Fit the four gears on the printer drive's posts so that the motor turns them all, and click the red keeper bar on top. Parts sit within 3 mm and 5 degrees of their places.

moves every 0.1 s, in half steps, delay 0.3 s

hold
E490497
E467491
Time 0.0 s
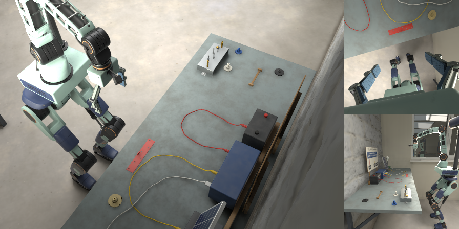C554 R440743448500600500450500414138e375653503

E441484
E427480
E434482
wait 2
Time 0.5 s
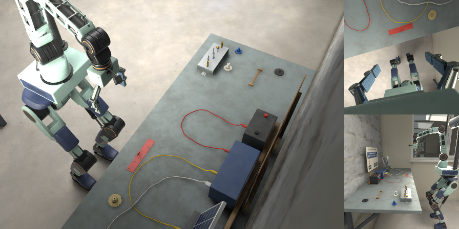C554 R440743448500600500450500414138e375653503

hold
hold
hold
hold
hold
hold
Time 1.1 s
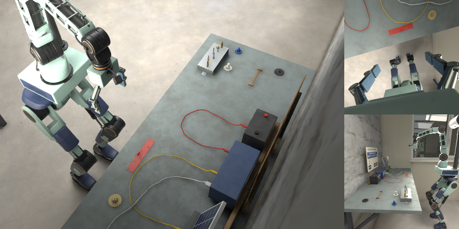C554 R440743448500600500450500414138e375653503

B503503500
B507507500
B510512500
B514516499
B517520499
B520523499
B523526500
B526529500
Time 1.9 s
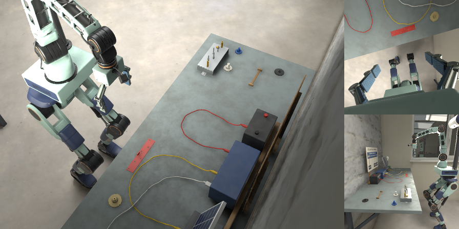C554 R447743450500600500449500414138e384653506

B528532499
B530534499
B532535499
B533537499
B534538499
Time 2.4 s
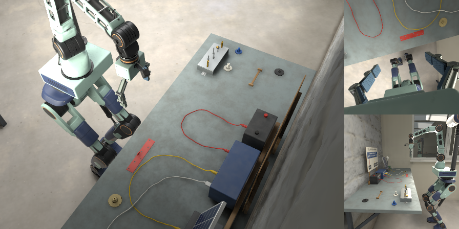C554 R465743456500600500449500414138e400653511

B533538499
B533537499
B533537499
B532536499
B531534499
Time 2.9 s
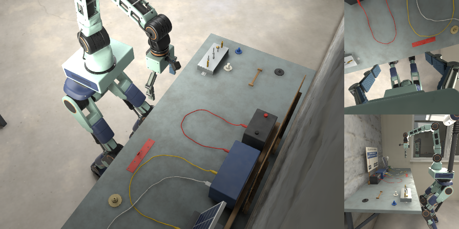C554 R493743464500600500449500414138e431653521

B528532499
B527530499
B524527499
B522525499
B518521500
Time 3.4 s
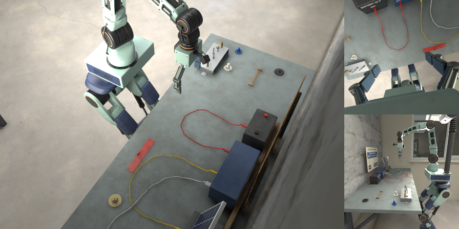C554 R517743471500600500449500414138e454653528

B515517500
B511513500
B508509499
B504505500
hold
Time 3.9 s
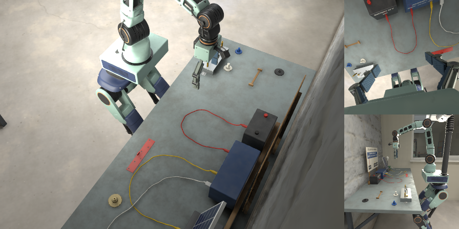C554 R531743475500600500448500414138e466653531

hold
hold
hold
hold
R508512519500484500460
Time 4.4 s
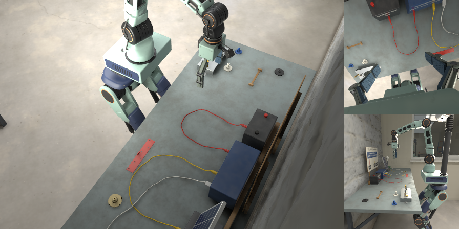C554 R533743476500600500448500414138e469653532

R517524539500468500460
R527536562500462500460
R530546578500462500460
R533550586500462500460
R534550588500462500460
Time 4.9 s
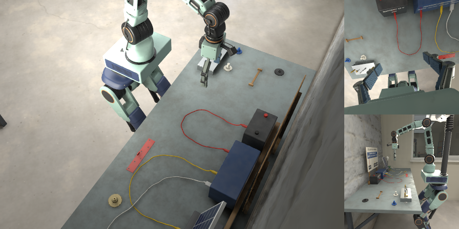C554 R536746482500600500462500407123e469653533

R535550585500462500460
R536552587502462499463
R536552587502462499500
R536550587502462499500
R535552589502462499500
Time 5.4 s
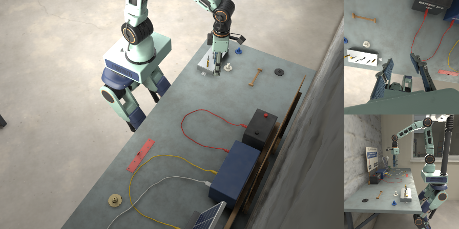C554 R545760505500600499498499400051e471653535

R535552589502462499500
R535552585502462499500
R536552587502462499500
R534554588500462500500
R534554583500462500500
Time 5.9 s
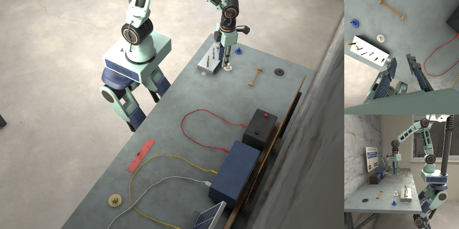C554 R555775529500600500533500406036e481655533

R532558577502462499500
R527560566502464499500
R517552544501462497500
R508538523501464497500
R503520508502478499500
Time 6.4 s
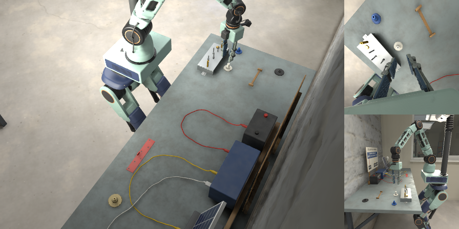C554 R564790552499600500565500424036e499662532

hold
R500500500
hold
hold
hold
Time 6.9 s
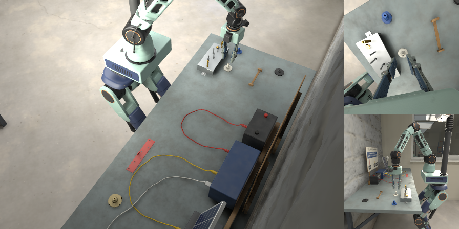C554 R566797556500600500579500439036e507667532

hold
R506526498
R511550495
R509556496
R503540498
R500522500
hold
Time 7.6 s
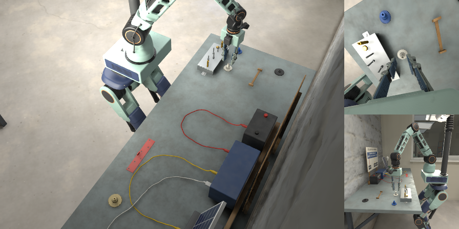C554 R567803556499600500579500438036e511670532

hold
hold
R501500502500500500464
hold
R500500500
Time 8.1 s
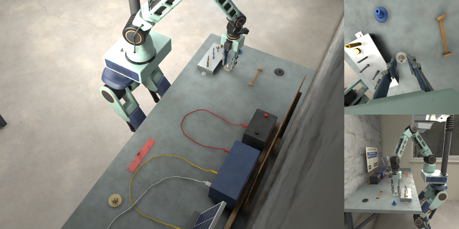C554 R567808556500600500579500438036e515672532

hold
hold
hold
hold
hold
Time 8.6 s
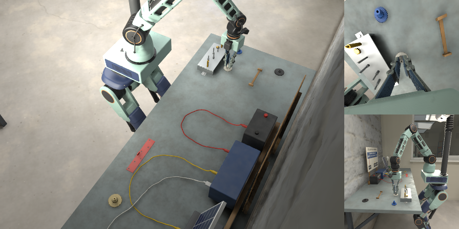C554 R567808556500600500579500438011e515672532

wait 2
R500480500500498500500
R498456501500496500500
R498432501500494500500
R497420507500492500500
R489416519500492500500
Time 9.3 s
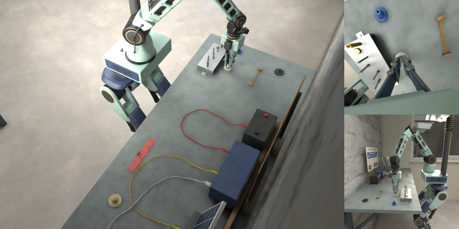C554 R567807556500600500579500439011e514672532

R480418535500492500500
R470438556501492502500
R461462571501494502500
R459486575499494503500
R462502569498492501500
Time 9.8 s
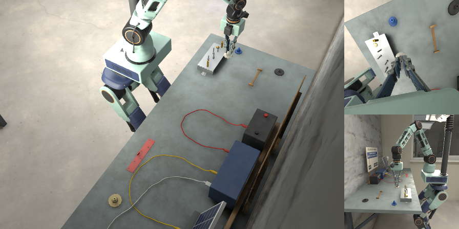C554 R564784561501600500584499445011e498661535

R475518545500492500500
R487524523
R496518508503498501500
hold
hold
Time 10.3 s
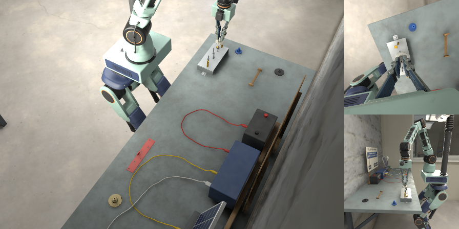C554 R555782577500600499587499450011e496660540

hold
hold
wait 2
R500512500
R502524499
R502526499
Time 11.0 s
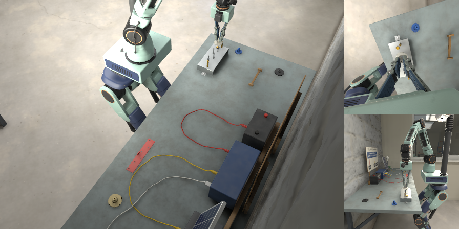C554 R555785578500600500587500451011e497660540

R500520500
R499522498
R499528498
R499532498
R499534498
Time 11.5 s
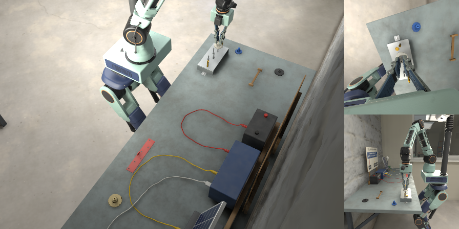C554 R555790578500600500587500451011e500662540

R499530498
R499524498
R499514498
hold
hold
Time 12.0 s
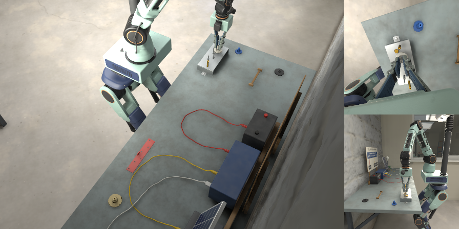C554 R555798578500600501587500451011e506665541

hold
R499500498500500500515
R499498498500500500512
hold
hold
hold
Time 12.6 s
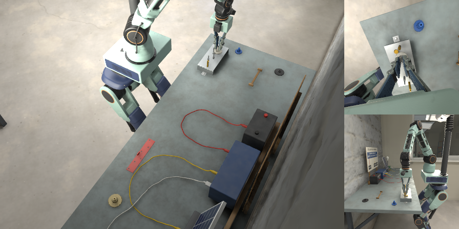C554 R555799578500600500587500451011e507666541

hold
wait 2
R504478502
R513456506500500500513
R542450516
R568460527
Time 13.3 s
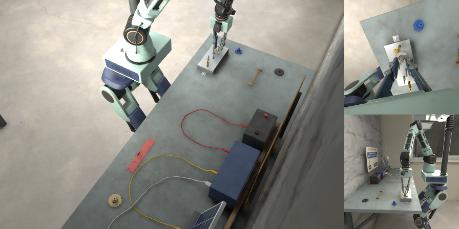C554 R555798578500600500587500451023e506665541

R587484533
R594508536e574554511
R581538532
R565554526
R539552515
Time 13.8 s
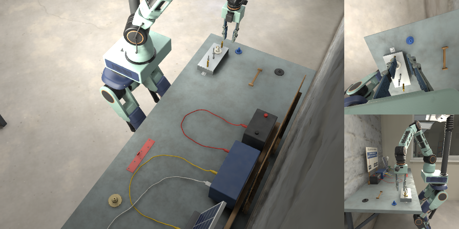C554 R571789584500600500587500451036e510668542

R516542506
R503524501
hold
R500500500
hold
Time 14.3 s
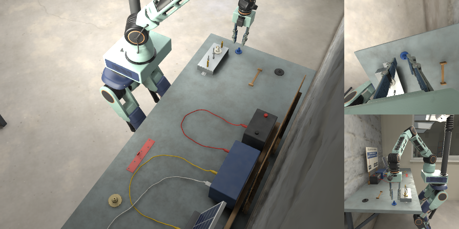C554 R583801589499600500587501451036e525681545

hold
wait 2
R505514489
R510528479
R509536482
R503534493
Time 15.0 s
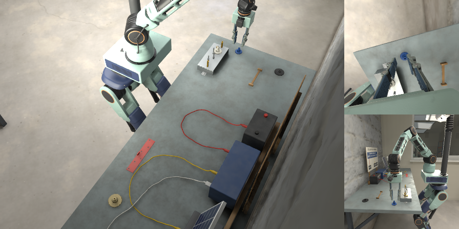C554 R583802589500600500587500451036e525682545

R500520500
R499508503
hold
hold
R499498498500500500464
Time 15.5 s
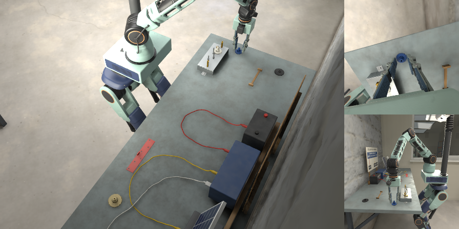C554 R584809586500600500587500451036e529685545

hold
R500500500
hold
hold
hold
hold
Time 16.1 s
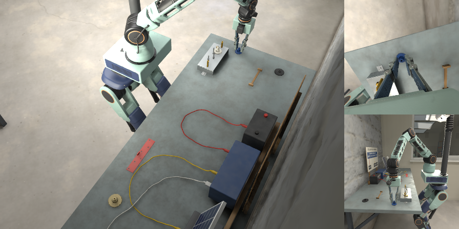C554 R584809586500600500587500451016e529685545

hold
hold
hold
R500476500
R500448500
R491422497
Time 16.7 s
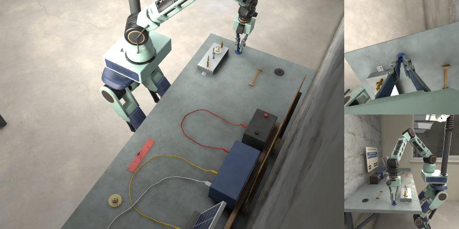C554 R584809586500600500587500451011e529685545

R478408493
R452414486
R427432477
R410456469
R400478465
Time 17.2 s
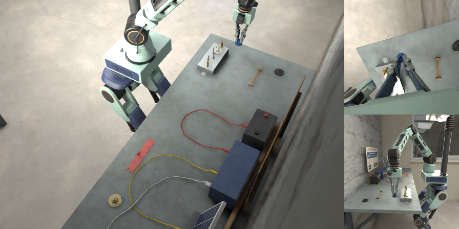C554 R581791585501600501587499451011e521677543

R399496467
R406508471
R435520478
R463528488
R485520496
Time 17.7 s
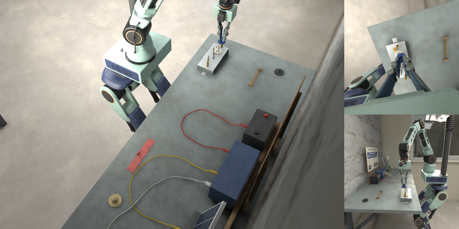C554 R556784577501600500587499451011e498661539

hold
hold
hold
hold
hold
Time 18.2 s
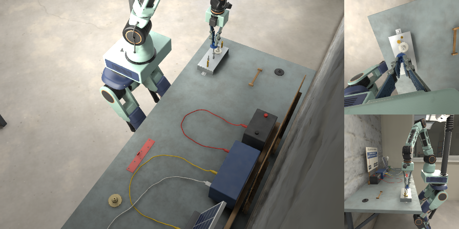C554 R549788574500600500587500451011e493659539

hold
R501506502
R501512502
R501516502
R500516500
R499518498
R500522500
R500526500
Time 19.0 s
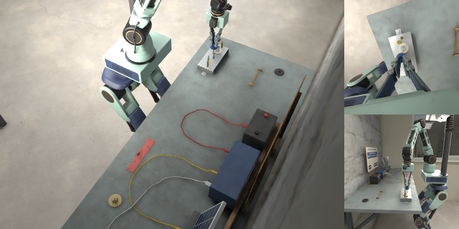C554 R549791575500600500587500451011e496660539

R500524500
R500524500
R500522500
R498514501
hold
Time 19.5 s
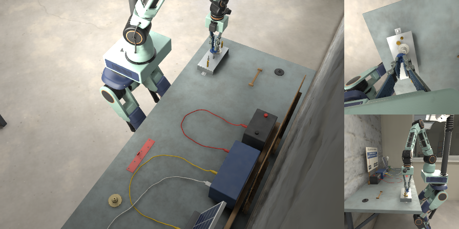C554 R549797575500600500587500451011e500662539

hold
R500500500500500500514
R500500500500500500512
hold
hold
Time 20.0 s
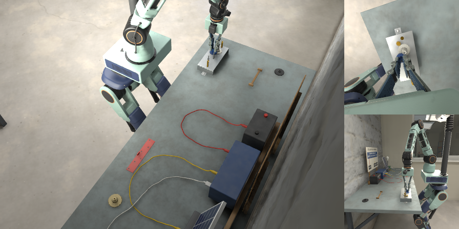C554 R549799575500600500587500451011e502663540

hold
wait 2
R497478492
R492456481
R481450453500502500500
R469460424
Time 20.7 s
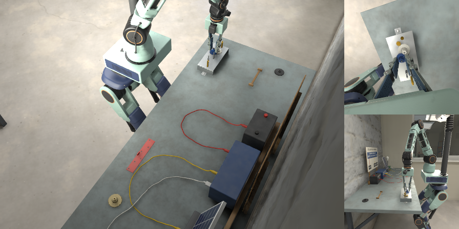C554 R549797574500600500587500451023e500662539

R462476407
R462492403
R461500401498502501500
R460504400
R459504398
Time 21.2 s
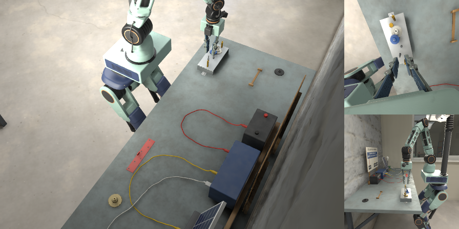C554 R542788557501600500587500450023e485656537

R460504400
R457504399498502501500
R456504402498502501513
R456504402
R454504401498502501500
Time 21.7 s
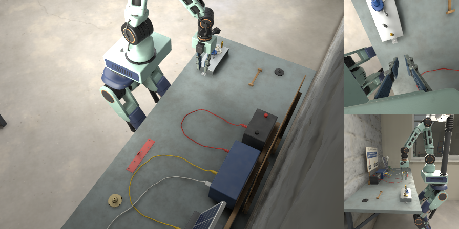C554 R531789529500600501586500449023e474653536

R451504401
R449504402
R447504406
R442504406
R444506408498502501500
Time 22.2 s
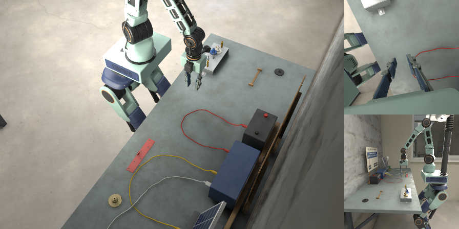C554 R518791502501600501585500448036e470653532

R442506406
R442504406
R444504408
R444504408497502502500e486514449
R442506409
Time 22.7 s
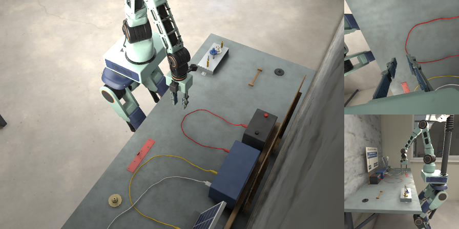C554 R503792477501600501585500447036e469655523

R441506407
R444504408
R444504408498502501500
R441504407
R441506407
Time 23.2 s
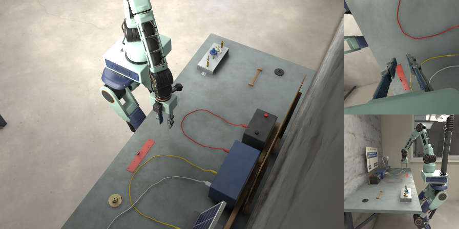C554 R487793452500600501584500446036e465659509

R442506409498502501500
R444504408
R445504409
R444506408
R441506407497502499500
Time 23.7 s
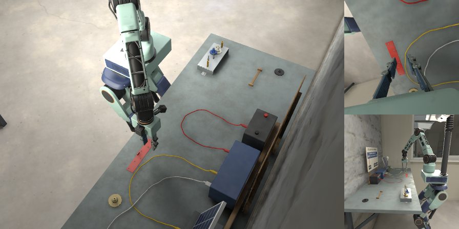C554 R471794427500600501583501445036e459667493

R442506409
R442504409
R444506408498502501500
R445510409
R446518411
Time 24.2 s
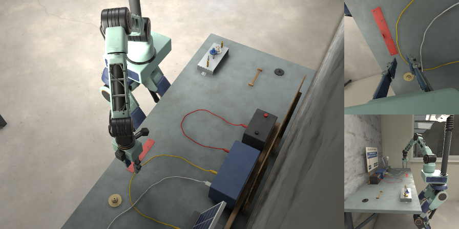C554 R456796401500600500583500444036e452680478

R454524423
R466528446498502501500
R482530469
R493518486
hold
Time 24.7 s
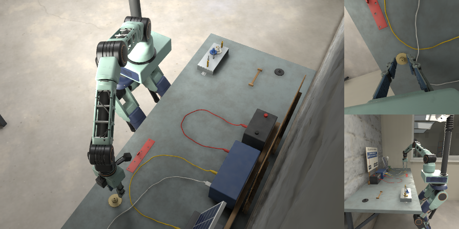C554 R442800379500600501582500443036e446702463

hold
hold
hold
hold
hold
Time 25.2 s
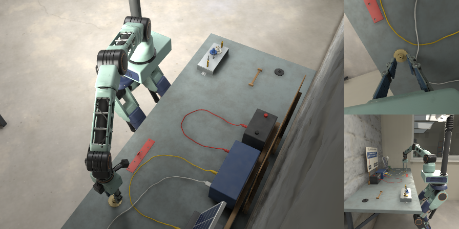C554 R440803376500600500582500443036e445709460

R497520502
R496536505500500500486
R495536503
R498522501
hold
hold
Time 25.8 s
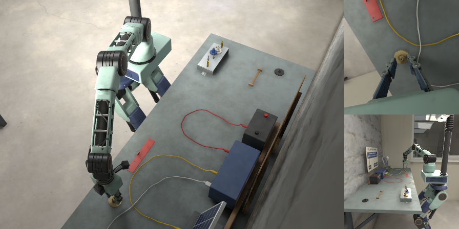C554 R439808377500600500582500443033e445710460

hold
R500500500500500500478
hold
hold
hold
hold
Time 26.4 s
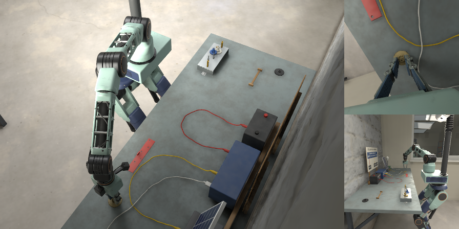C554 R439810377500600500582500443021e445711459

hold
hold
hold
R501476502
R506450508
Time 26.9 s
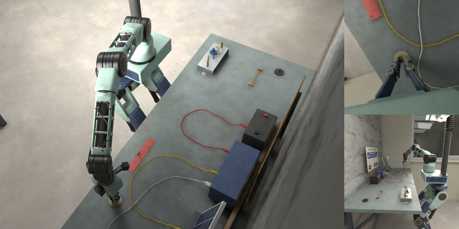C554 R439810377500600500582500443011e445711459

R518426527
R531422547
R545434568502498499500
R553458583502498499500
R558478594
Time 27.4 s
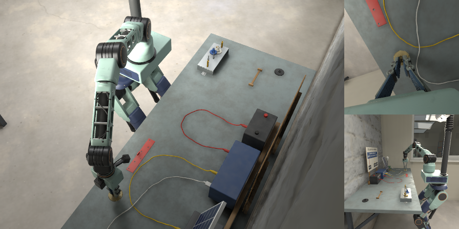C554 R442798381500600500582500443011e445703463

R560488597
R561494596503498501500
R562494593
R561496596502498499500
R561496596
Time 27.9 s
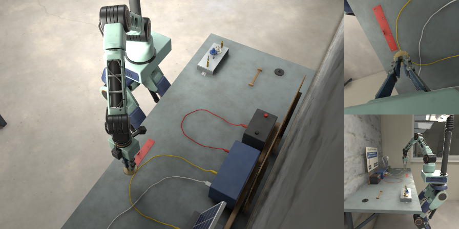C554 R457790404500600499583500444011e451678480

R560494594502498499500
R561494596
R560494594
R560496594504498499500
R560496594
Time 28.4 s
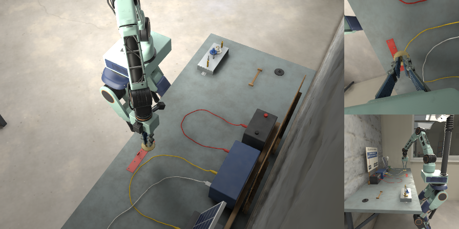C554 R473789431500600499584500445011e458665496

R560496594502498499500
R560494594
R561494596
R563496595502498499500
R561496596
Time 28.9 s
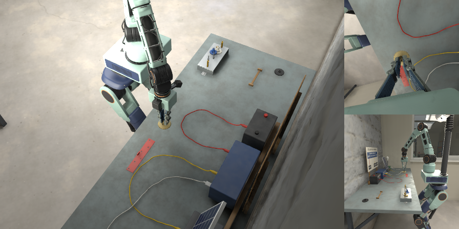C554 R489788457500600499584500446011e463657513

R560496594
R560496594503498501500
R559496593
R560496594502498499500
R561494596
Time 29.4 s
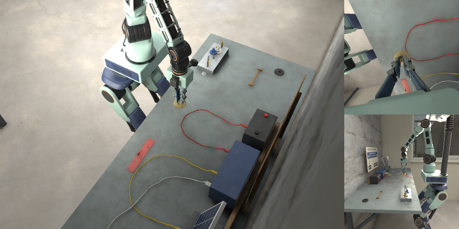C554 R508786486499600499585500448011e466653530

R557496597
R556496599503498498500
R556496599
R555494601
R552496600502498499500
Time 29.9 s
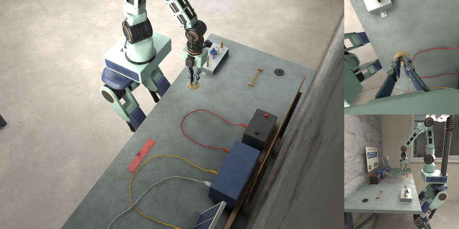C554 R521785509499600499586500448011e467652537

R550496601
R551496603504498499500
R551496603
R550498601502498499500
R549506599
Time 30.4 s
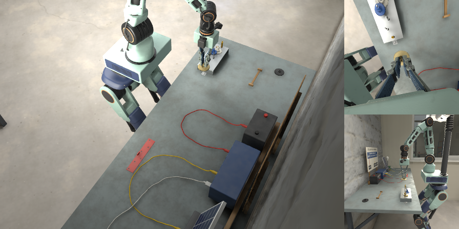C554 R535784537500600499587500450011e471653538

R544514591
R531522566
R517526537
R507518514
hold
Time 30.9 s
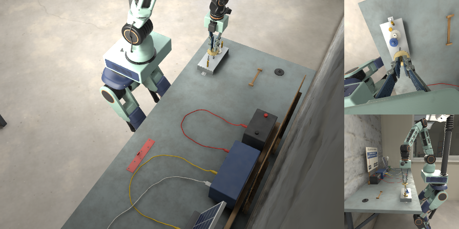C554 R547786563499600499587500451011e487657535

hold
hold
hold
hold
hold
R499506498
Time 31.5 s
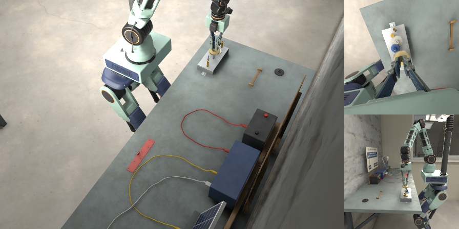C554 R549789566500600500587500451011e492659535

R501512497
R499514498
R500516500
R500522500
R500530500
R500530500
R500522500
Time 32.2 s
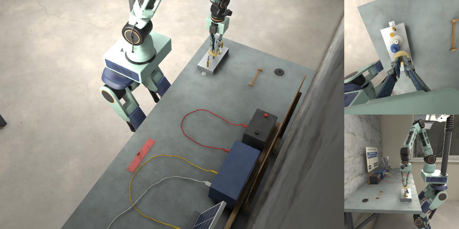C554 R549792566500600500587500451011e496660534

R500512500
R500504500
hold
hold
R500500500500500500514
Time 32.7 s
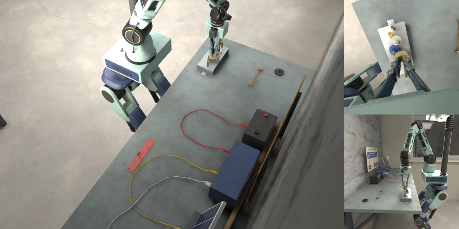C554 R548798566500600500587500451011e499662534

R500500500500500500512
R500498500
hold
hold
hold
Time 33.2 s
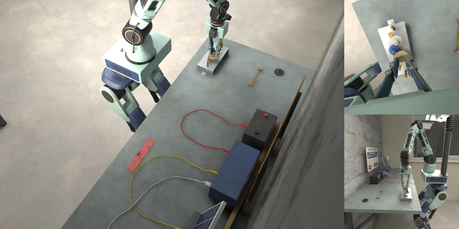C554 R548797566500600500587500451023e499662534

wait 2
R511480498500512500500
R526462495502524499500
R554462488502530499500
R584476482502532499513
R602494480500530500500
R608506479499530498500
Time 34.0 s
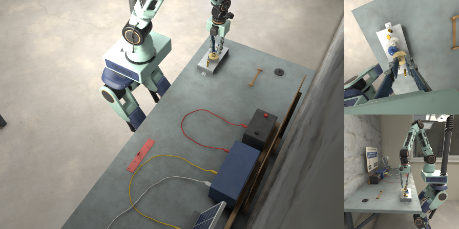C554 R551793565501600500582500443023e497661534

R605512478501530497500e568546486
R603514477501530497500
R607516477501530497500
R608516479499530496500
R605516478499530496500
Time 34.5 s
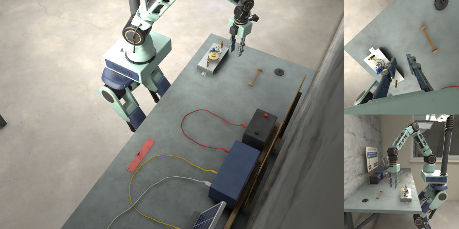C554 R577791560501600501563500422036e511670531

R605514478499530496500
R608518479499530496500
R604520479501530494500
R598526481501530494500
R590530484501530497500
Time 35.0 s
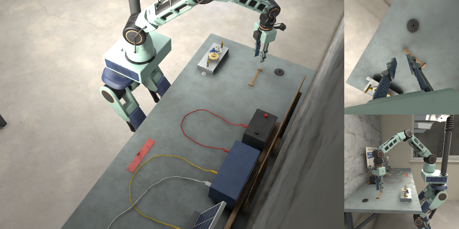C554 R606795554502600501538500408036e529686532

R564536488501530497500
R534534494499528496500
R513518498499518496500
hold
R502500499
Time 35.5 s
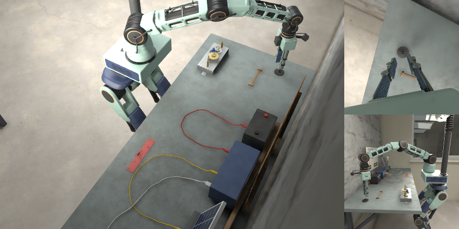C554 R630803549503600501510500401036e543711537

hold
hold
hold
hold
R499518496
R500534493500500500486
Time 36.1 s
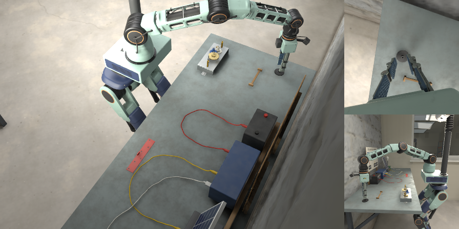C554 R632805549505600500503500400036e544713537

R501534494
R502522499
R500510500
R500504500
hold
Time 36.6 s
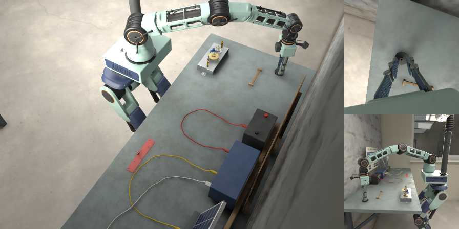C554 R632811548505600500503500400022e545716537

R500500500500500500478
hold
hold
hold
hold
hold
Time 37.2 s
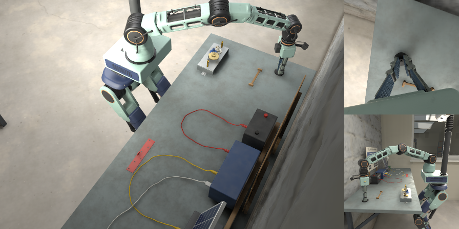C554 R632812548505600500503500400011e545716537

hold
hold
R498476501500494500500
R491450501500486500500
R473426503500478500500
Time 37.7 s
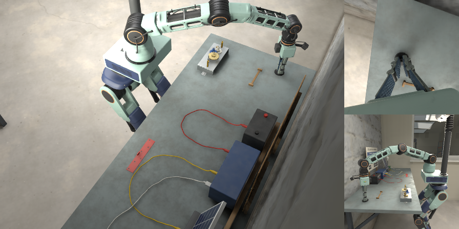C554 R632812548505600500503500400010e545716537

R451422506500472500500
R426430511501468502500
R405450513501468502500e437402470
R395470515501468502500e433412472
R393482516499470503500e436426480
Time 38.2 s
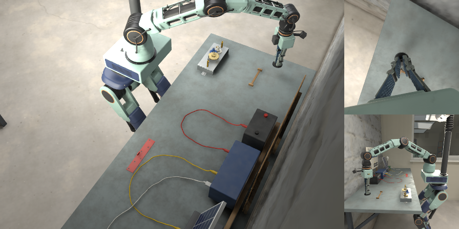C554 R624796549506600501521500402010e539702534

R391488517501470504500e436432487
R390490515501468504500e436438490
R390490515501468502500e432444492
R390490515501468502500
R391490517499468503500
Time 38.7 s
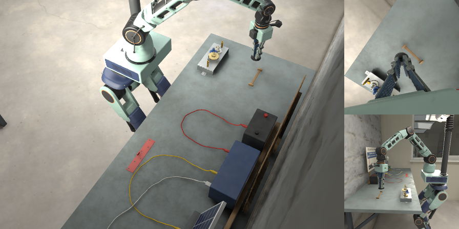C554 R596789553506600502548499413010e521678529

R393490516499470503500
R391492517502468503500
R391492517502468503500
R397500515501470502500
R406508514499470503500
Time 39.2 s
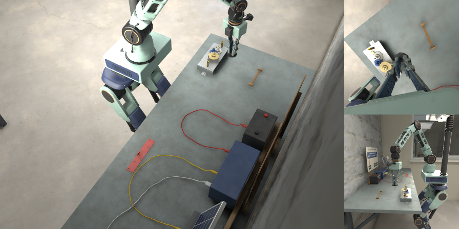C554 R566787557505600504572499431010e501663529

R432518509499478503500
R460524505501490502500
R485518503501496502500
hold
R501500502
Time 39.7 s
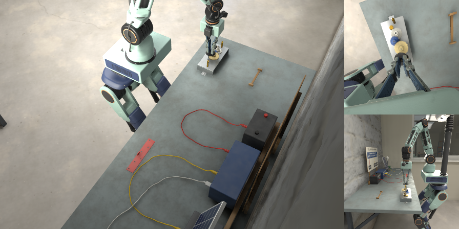C554 R542789560503600504587499450010e484656534

hold
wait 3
R501504502
R501510502
R501514502
R498514501
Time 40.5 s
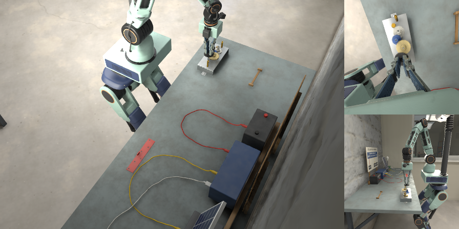C554 R541790560503600505587500451010e485656533

R498516501
R500518500
R501522502
R501520502
R501512502
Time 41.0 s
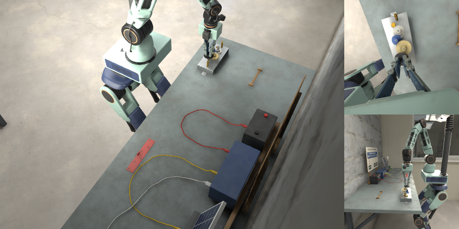C554 R541794560503600505587500451010e488657532

hold
hold
R501500502500500500514
R501498502500500500513
hold
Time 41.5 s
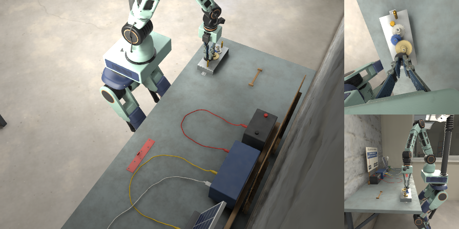C554 R541798560503600505587500451010e492659532

hold
hold
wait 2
R501488497
R498476494
R493468483
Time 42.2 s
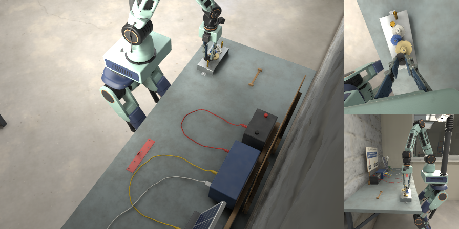C554 R541798561503600505587500451023e492659532

R488466472500502500500
R483470456500510500500
R478480445501520502500
R476490439501528502500
R477496436501534502500
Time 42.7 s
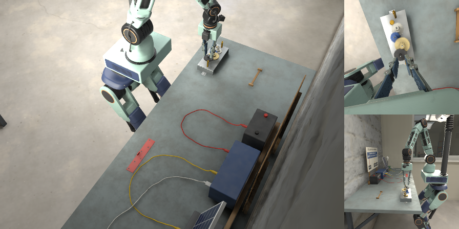C554 R540790556503600505587500450023e480655534

R476500434501538502500
R474502436499538503500
R475502437498538501500
R477502436498538501500
R474504436499538503500
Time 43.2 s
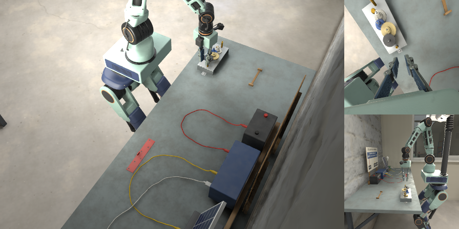C554 R533789539503600505568502427023e472653536

R476504434499538503500
R474504436498538501500
R472502437498538501500
R470502441498538501500
R470504441498538501500
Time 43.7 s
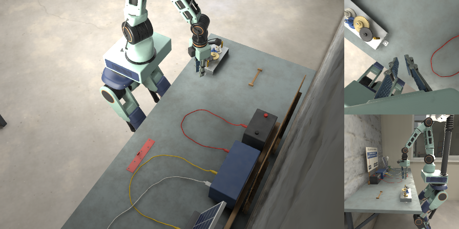C554 R527789523504600504541503409023e470653536

R467504440499538503500
R466502441499538503500
R464502442498536501500
R462504443498536501500
R461504444499538503500
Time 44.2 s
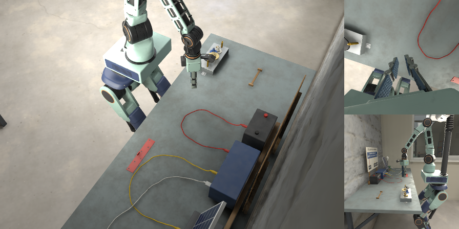C554 R519790506504600503506503400023e468653533

R459504446499538503500
R458502448498538501500
R457502447498538501500
R457504447499538503500
R457504447501538502500
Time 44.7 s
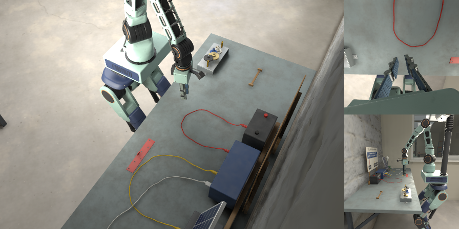C554 R509791491504600502470503405023e467653529

R457504447499536503500
R456504448499538503500
R457504447498538501500
R457502447498538501500e488506472
R456502445499538503500e489508469
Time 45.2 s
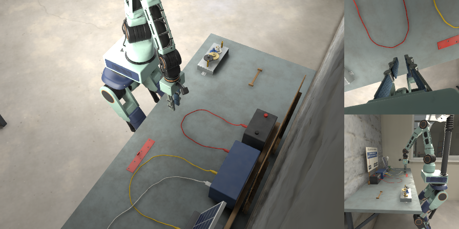C554 R497792476504600501439503421023e466654523

R455504446501538502500
R457504447501538502500
R457504447498538501500
R458504448498536501500
R457504447499538503500
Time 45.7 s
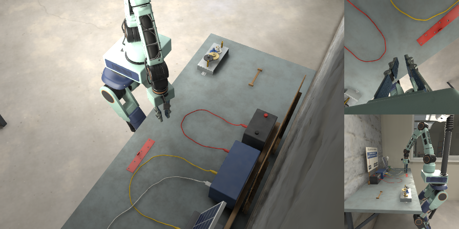C554 R485793462503600501415503448023e464656515

R457504447499538503500
R457504447499538503500
R457506449499538503500
R458512448498538501500
R460520450498538501500
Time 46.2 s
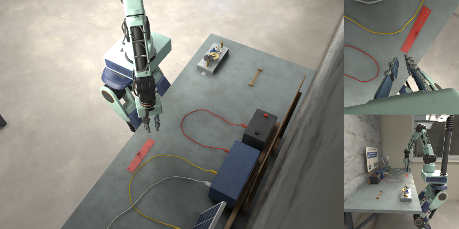C554 R474794447502600500402502482023e463660506

R463524455498536501500
R473530467500536500500
R483532478501538502500
R489528488499538503500
R497520495498536501500
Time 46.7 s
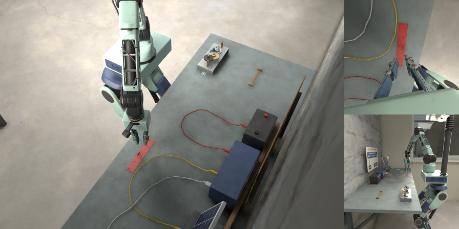C554 R463798433501600500402501517023e463666495

R497510499498522501500
R500504500
hold
hold
hold
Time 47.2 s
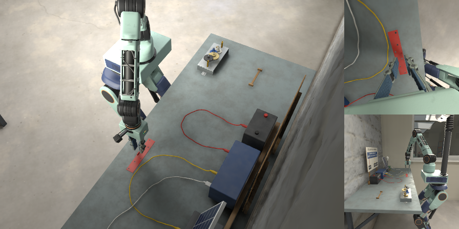C554 R460804430500600500412500547023e465670489

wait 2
R497522499500502500500
R493540497500506500500
R493540497
R497526499
R500512500
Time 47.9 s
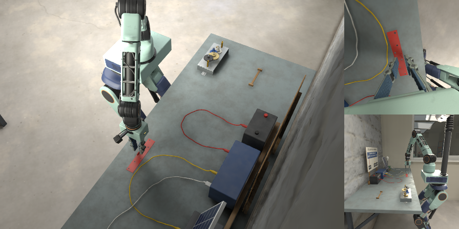C554 R460808430500600500412500548023e465671488

hold
R500500500
R500500500500500500477
hold
hold
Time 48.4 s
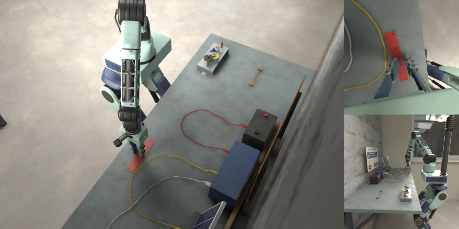C554 R459812430500600500413500549023e465674484

hold
hold
hold
hold
hold
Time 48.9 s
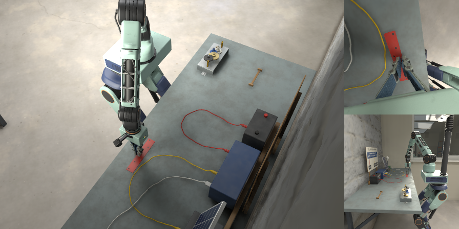C554 R459813430500600500413500549004e465674484

R501488502
R501474502
R503460505
R508454509500498500500
R517448518500486500500
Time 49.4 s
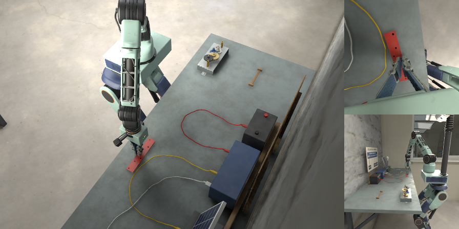C554 R459811430500600500413500549004e465674485

R523448528500472500500
R531454539502464499500
R537464545503462501500
R541476547501462502500
R543484551500462500500
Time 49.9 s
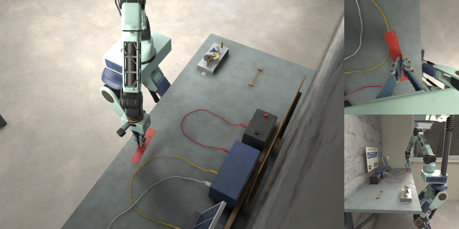C554 R464797436500600499406500533004e465664498

R543490553502462499500
R543494553502462499500
R544496552502462499500
R544496552502462499500
R544496555502462499500
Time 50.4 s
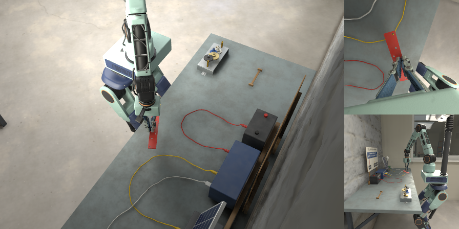C554 R474792448500600499400500501004e466659508

R543498553501464502500
R543498553500464500500
R544496552502462499500
R544496552502462499500
R545496554502462499500
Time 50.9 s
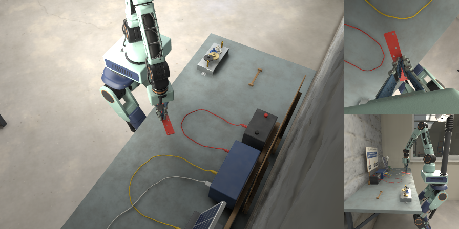C554 R486792463499600499406499466004e467656517

R544496555502462499500
R543496553502464499500
R544498552502462499500
R544496552500462500500
R543496553502462499500
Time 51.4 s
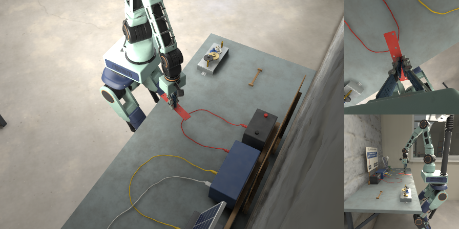C554 R498791478500600500424500435004e467654525

R543496553502462499500
R544496555502462499500
R542498556502462499500
R540498557502462499500
R538496557502464499500
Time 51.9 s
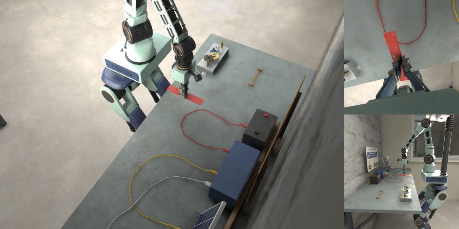C554 R510790492500600500452500412004e468653531

R536496558500464500500
R536496558500462500500
R536498558502462499500
R535496561502462499500
R534496562502462499500
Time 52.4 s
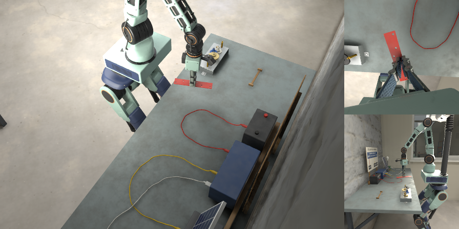C554 R520789508500600499485499401004e469653535

R534496562502462499500
R533498560503464501500
R531498561503462501500
R531498561502462499500
R531496561502464499500
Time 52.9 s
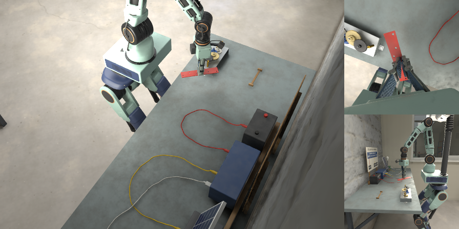C554 R530788525500600499522499402004e471653536

R531496561502464499500e522504490
R531498561500462500500e526506488
R531496561502462499500
R532498563502462499500
R531498561502462499500
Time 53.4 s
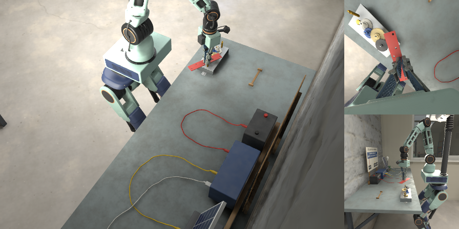C554 R538787541500600500554500416004e477654535

R531500561500462500500
R530504559500464500500
R529508558502468499500
R523512549502480499500
R518516538
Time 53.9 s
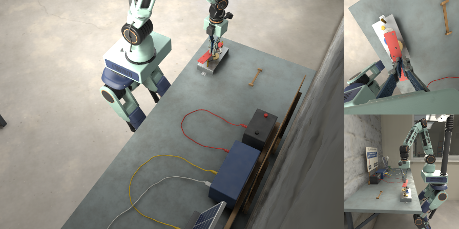C554 R546786558500600499580500440004e486656534

R511520524
R505518511
R502510503
hold
hold
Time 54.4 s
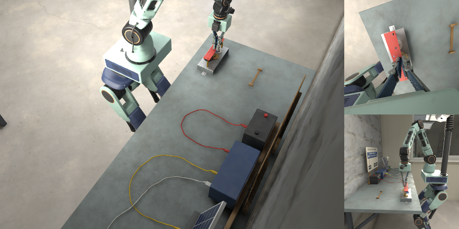C554 R551791568500600500587500451004e497661534

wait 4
R499504498
R498506497
R499508498
R500510500
R500510500
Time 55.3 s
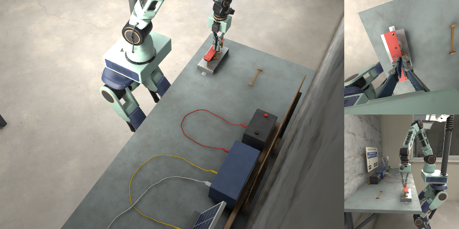C554 R551792568500600500587500450004e498661533

R500510500
R500512500
R500512500
R500510500
hold
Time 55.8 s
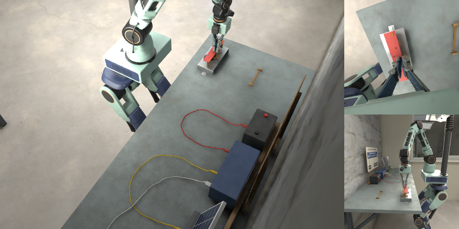C554 R551794568500600500587500450004e500662533

hold
R500504500
R500498500
hold
hold
R500498500500500500514
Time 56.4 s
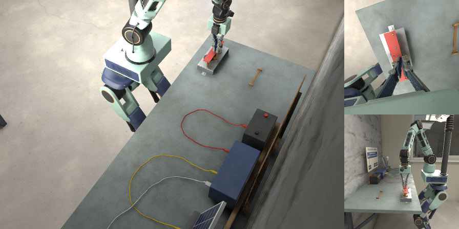C554 R551795568500600500587500450004e500662534

R500498500500500500512
hold
hold
R500498500
R500488500
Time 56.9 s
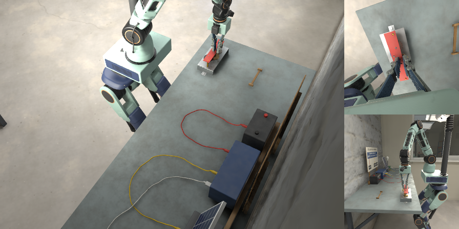C554 R551794568500600500587500450017e500662534

R500474500500500500537
R500456500
R500440500
R500428500
R500424500
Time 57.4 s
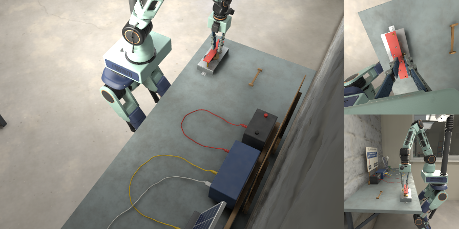C554 R551790568500600500587500450024e497661534

R500436500
R500454500
R501478502
hold
R500500500
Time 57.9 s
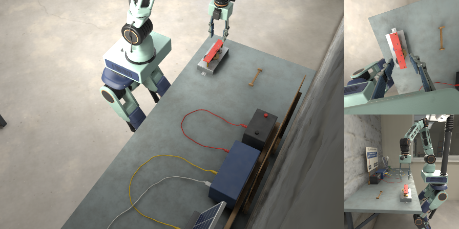C554 R551772568501600500587499450055e484656537

hold
hold
hold
hold
hold
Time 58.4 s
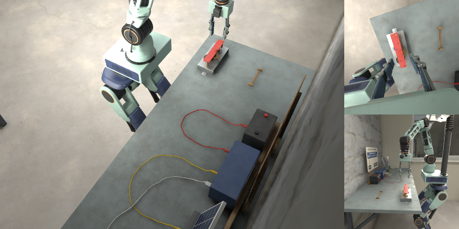C554 R551770568500600500587500450055e483655537

hold
hold
hold
hold
hold
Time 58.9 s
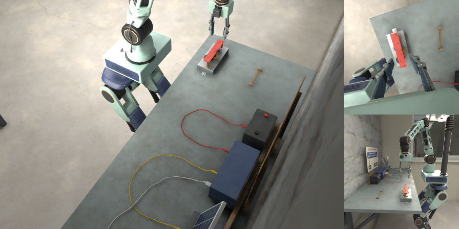C554 R551770568500600500587500450055e483655537

done
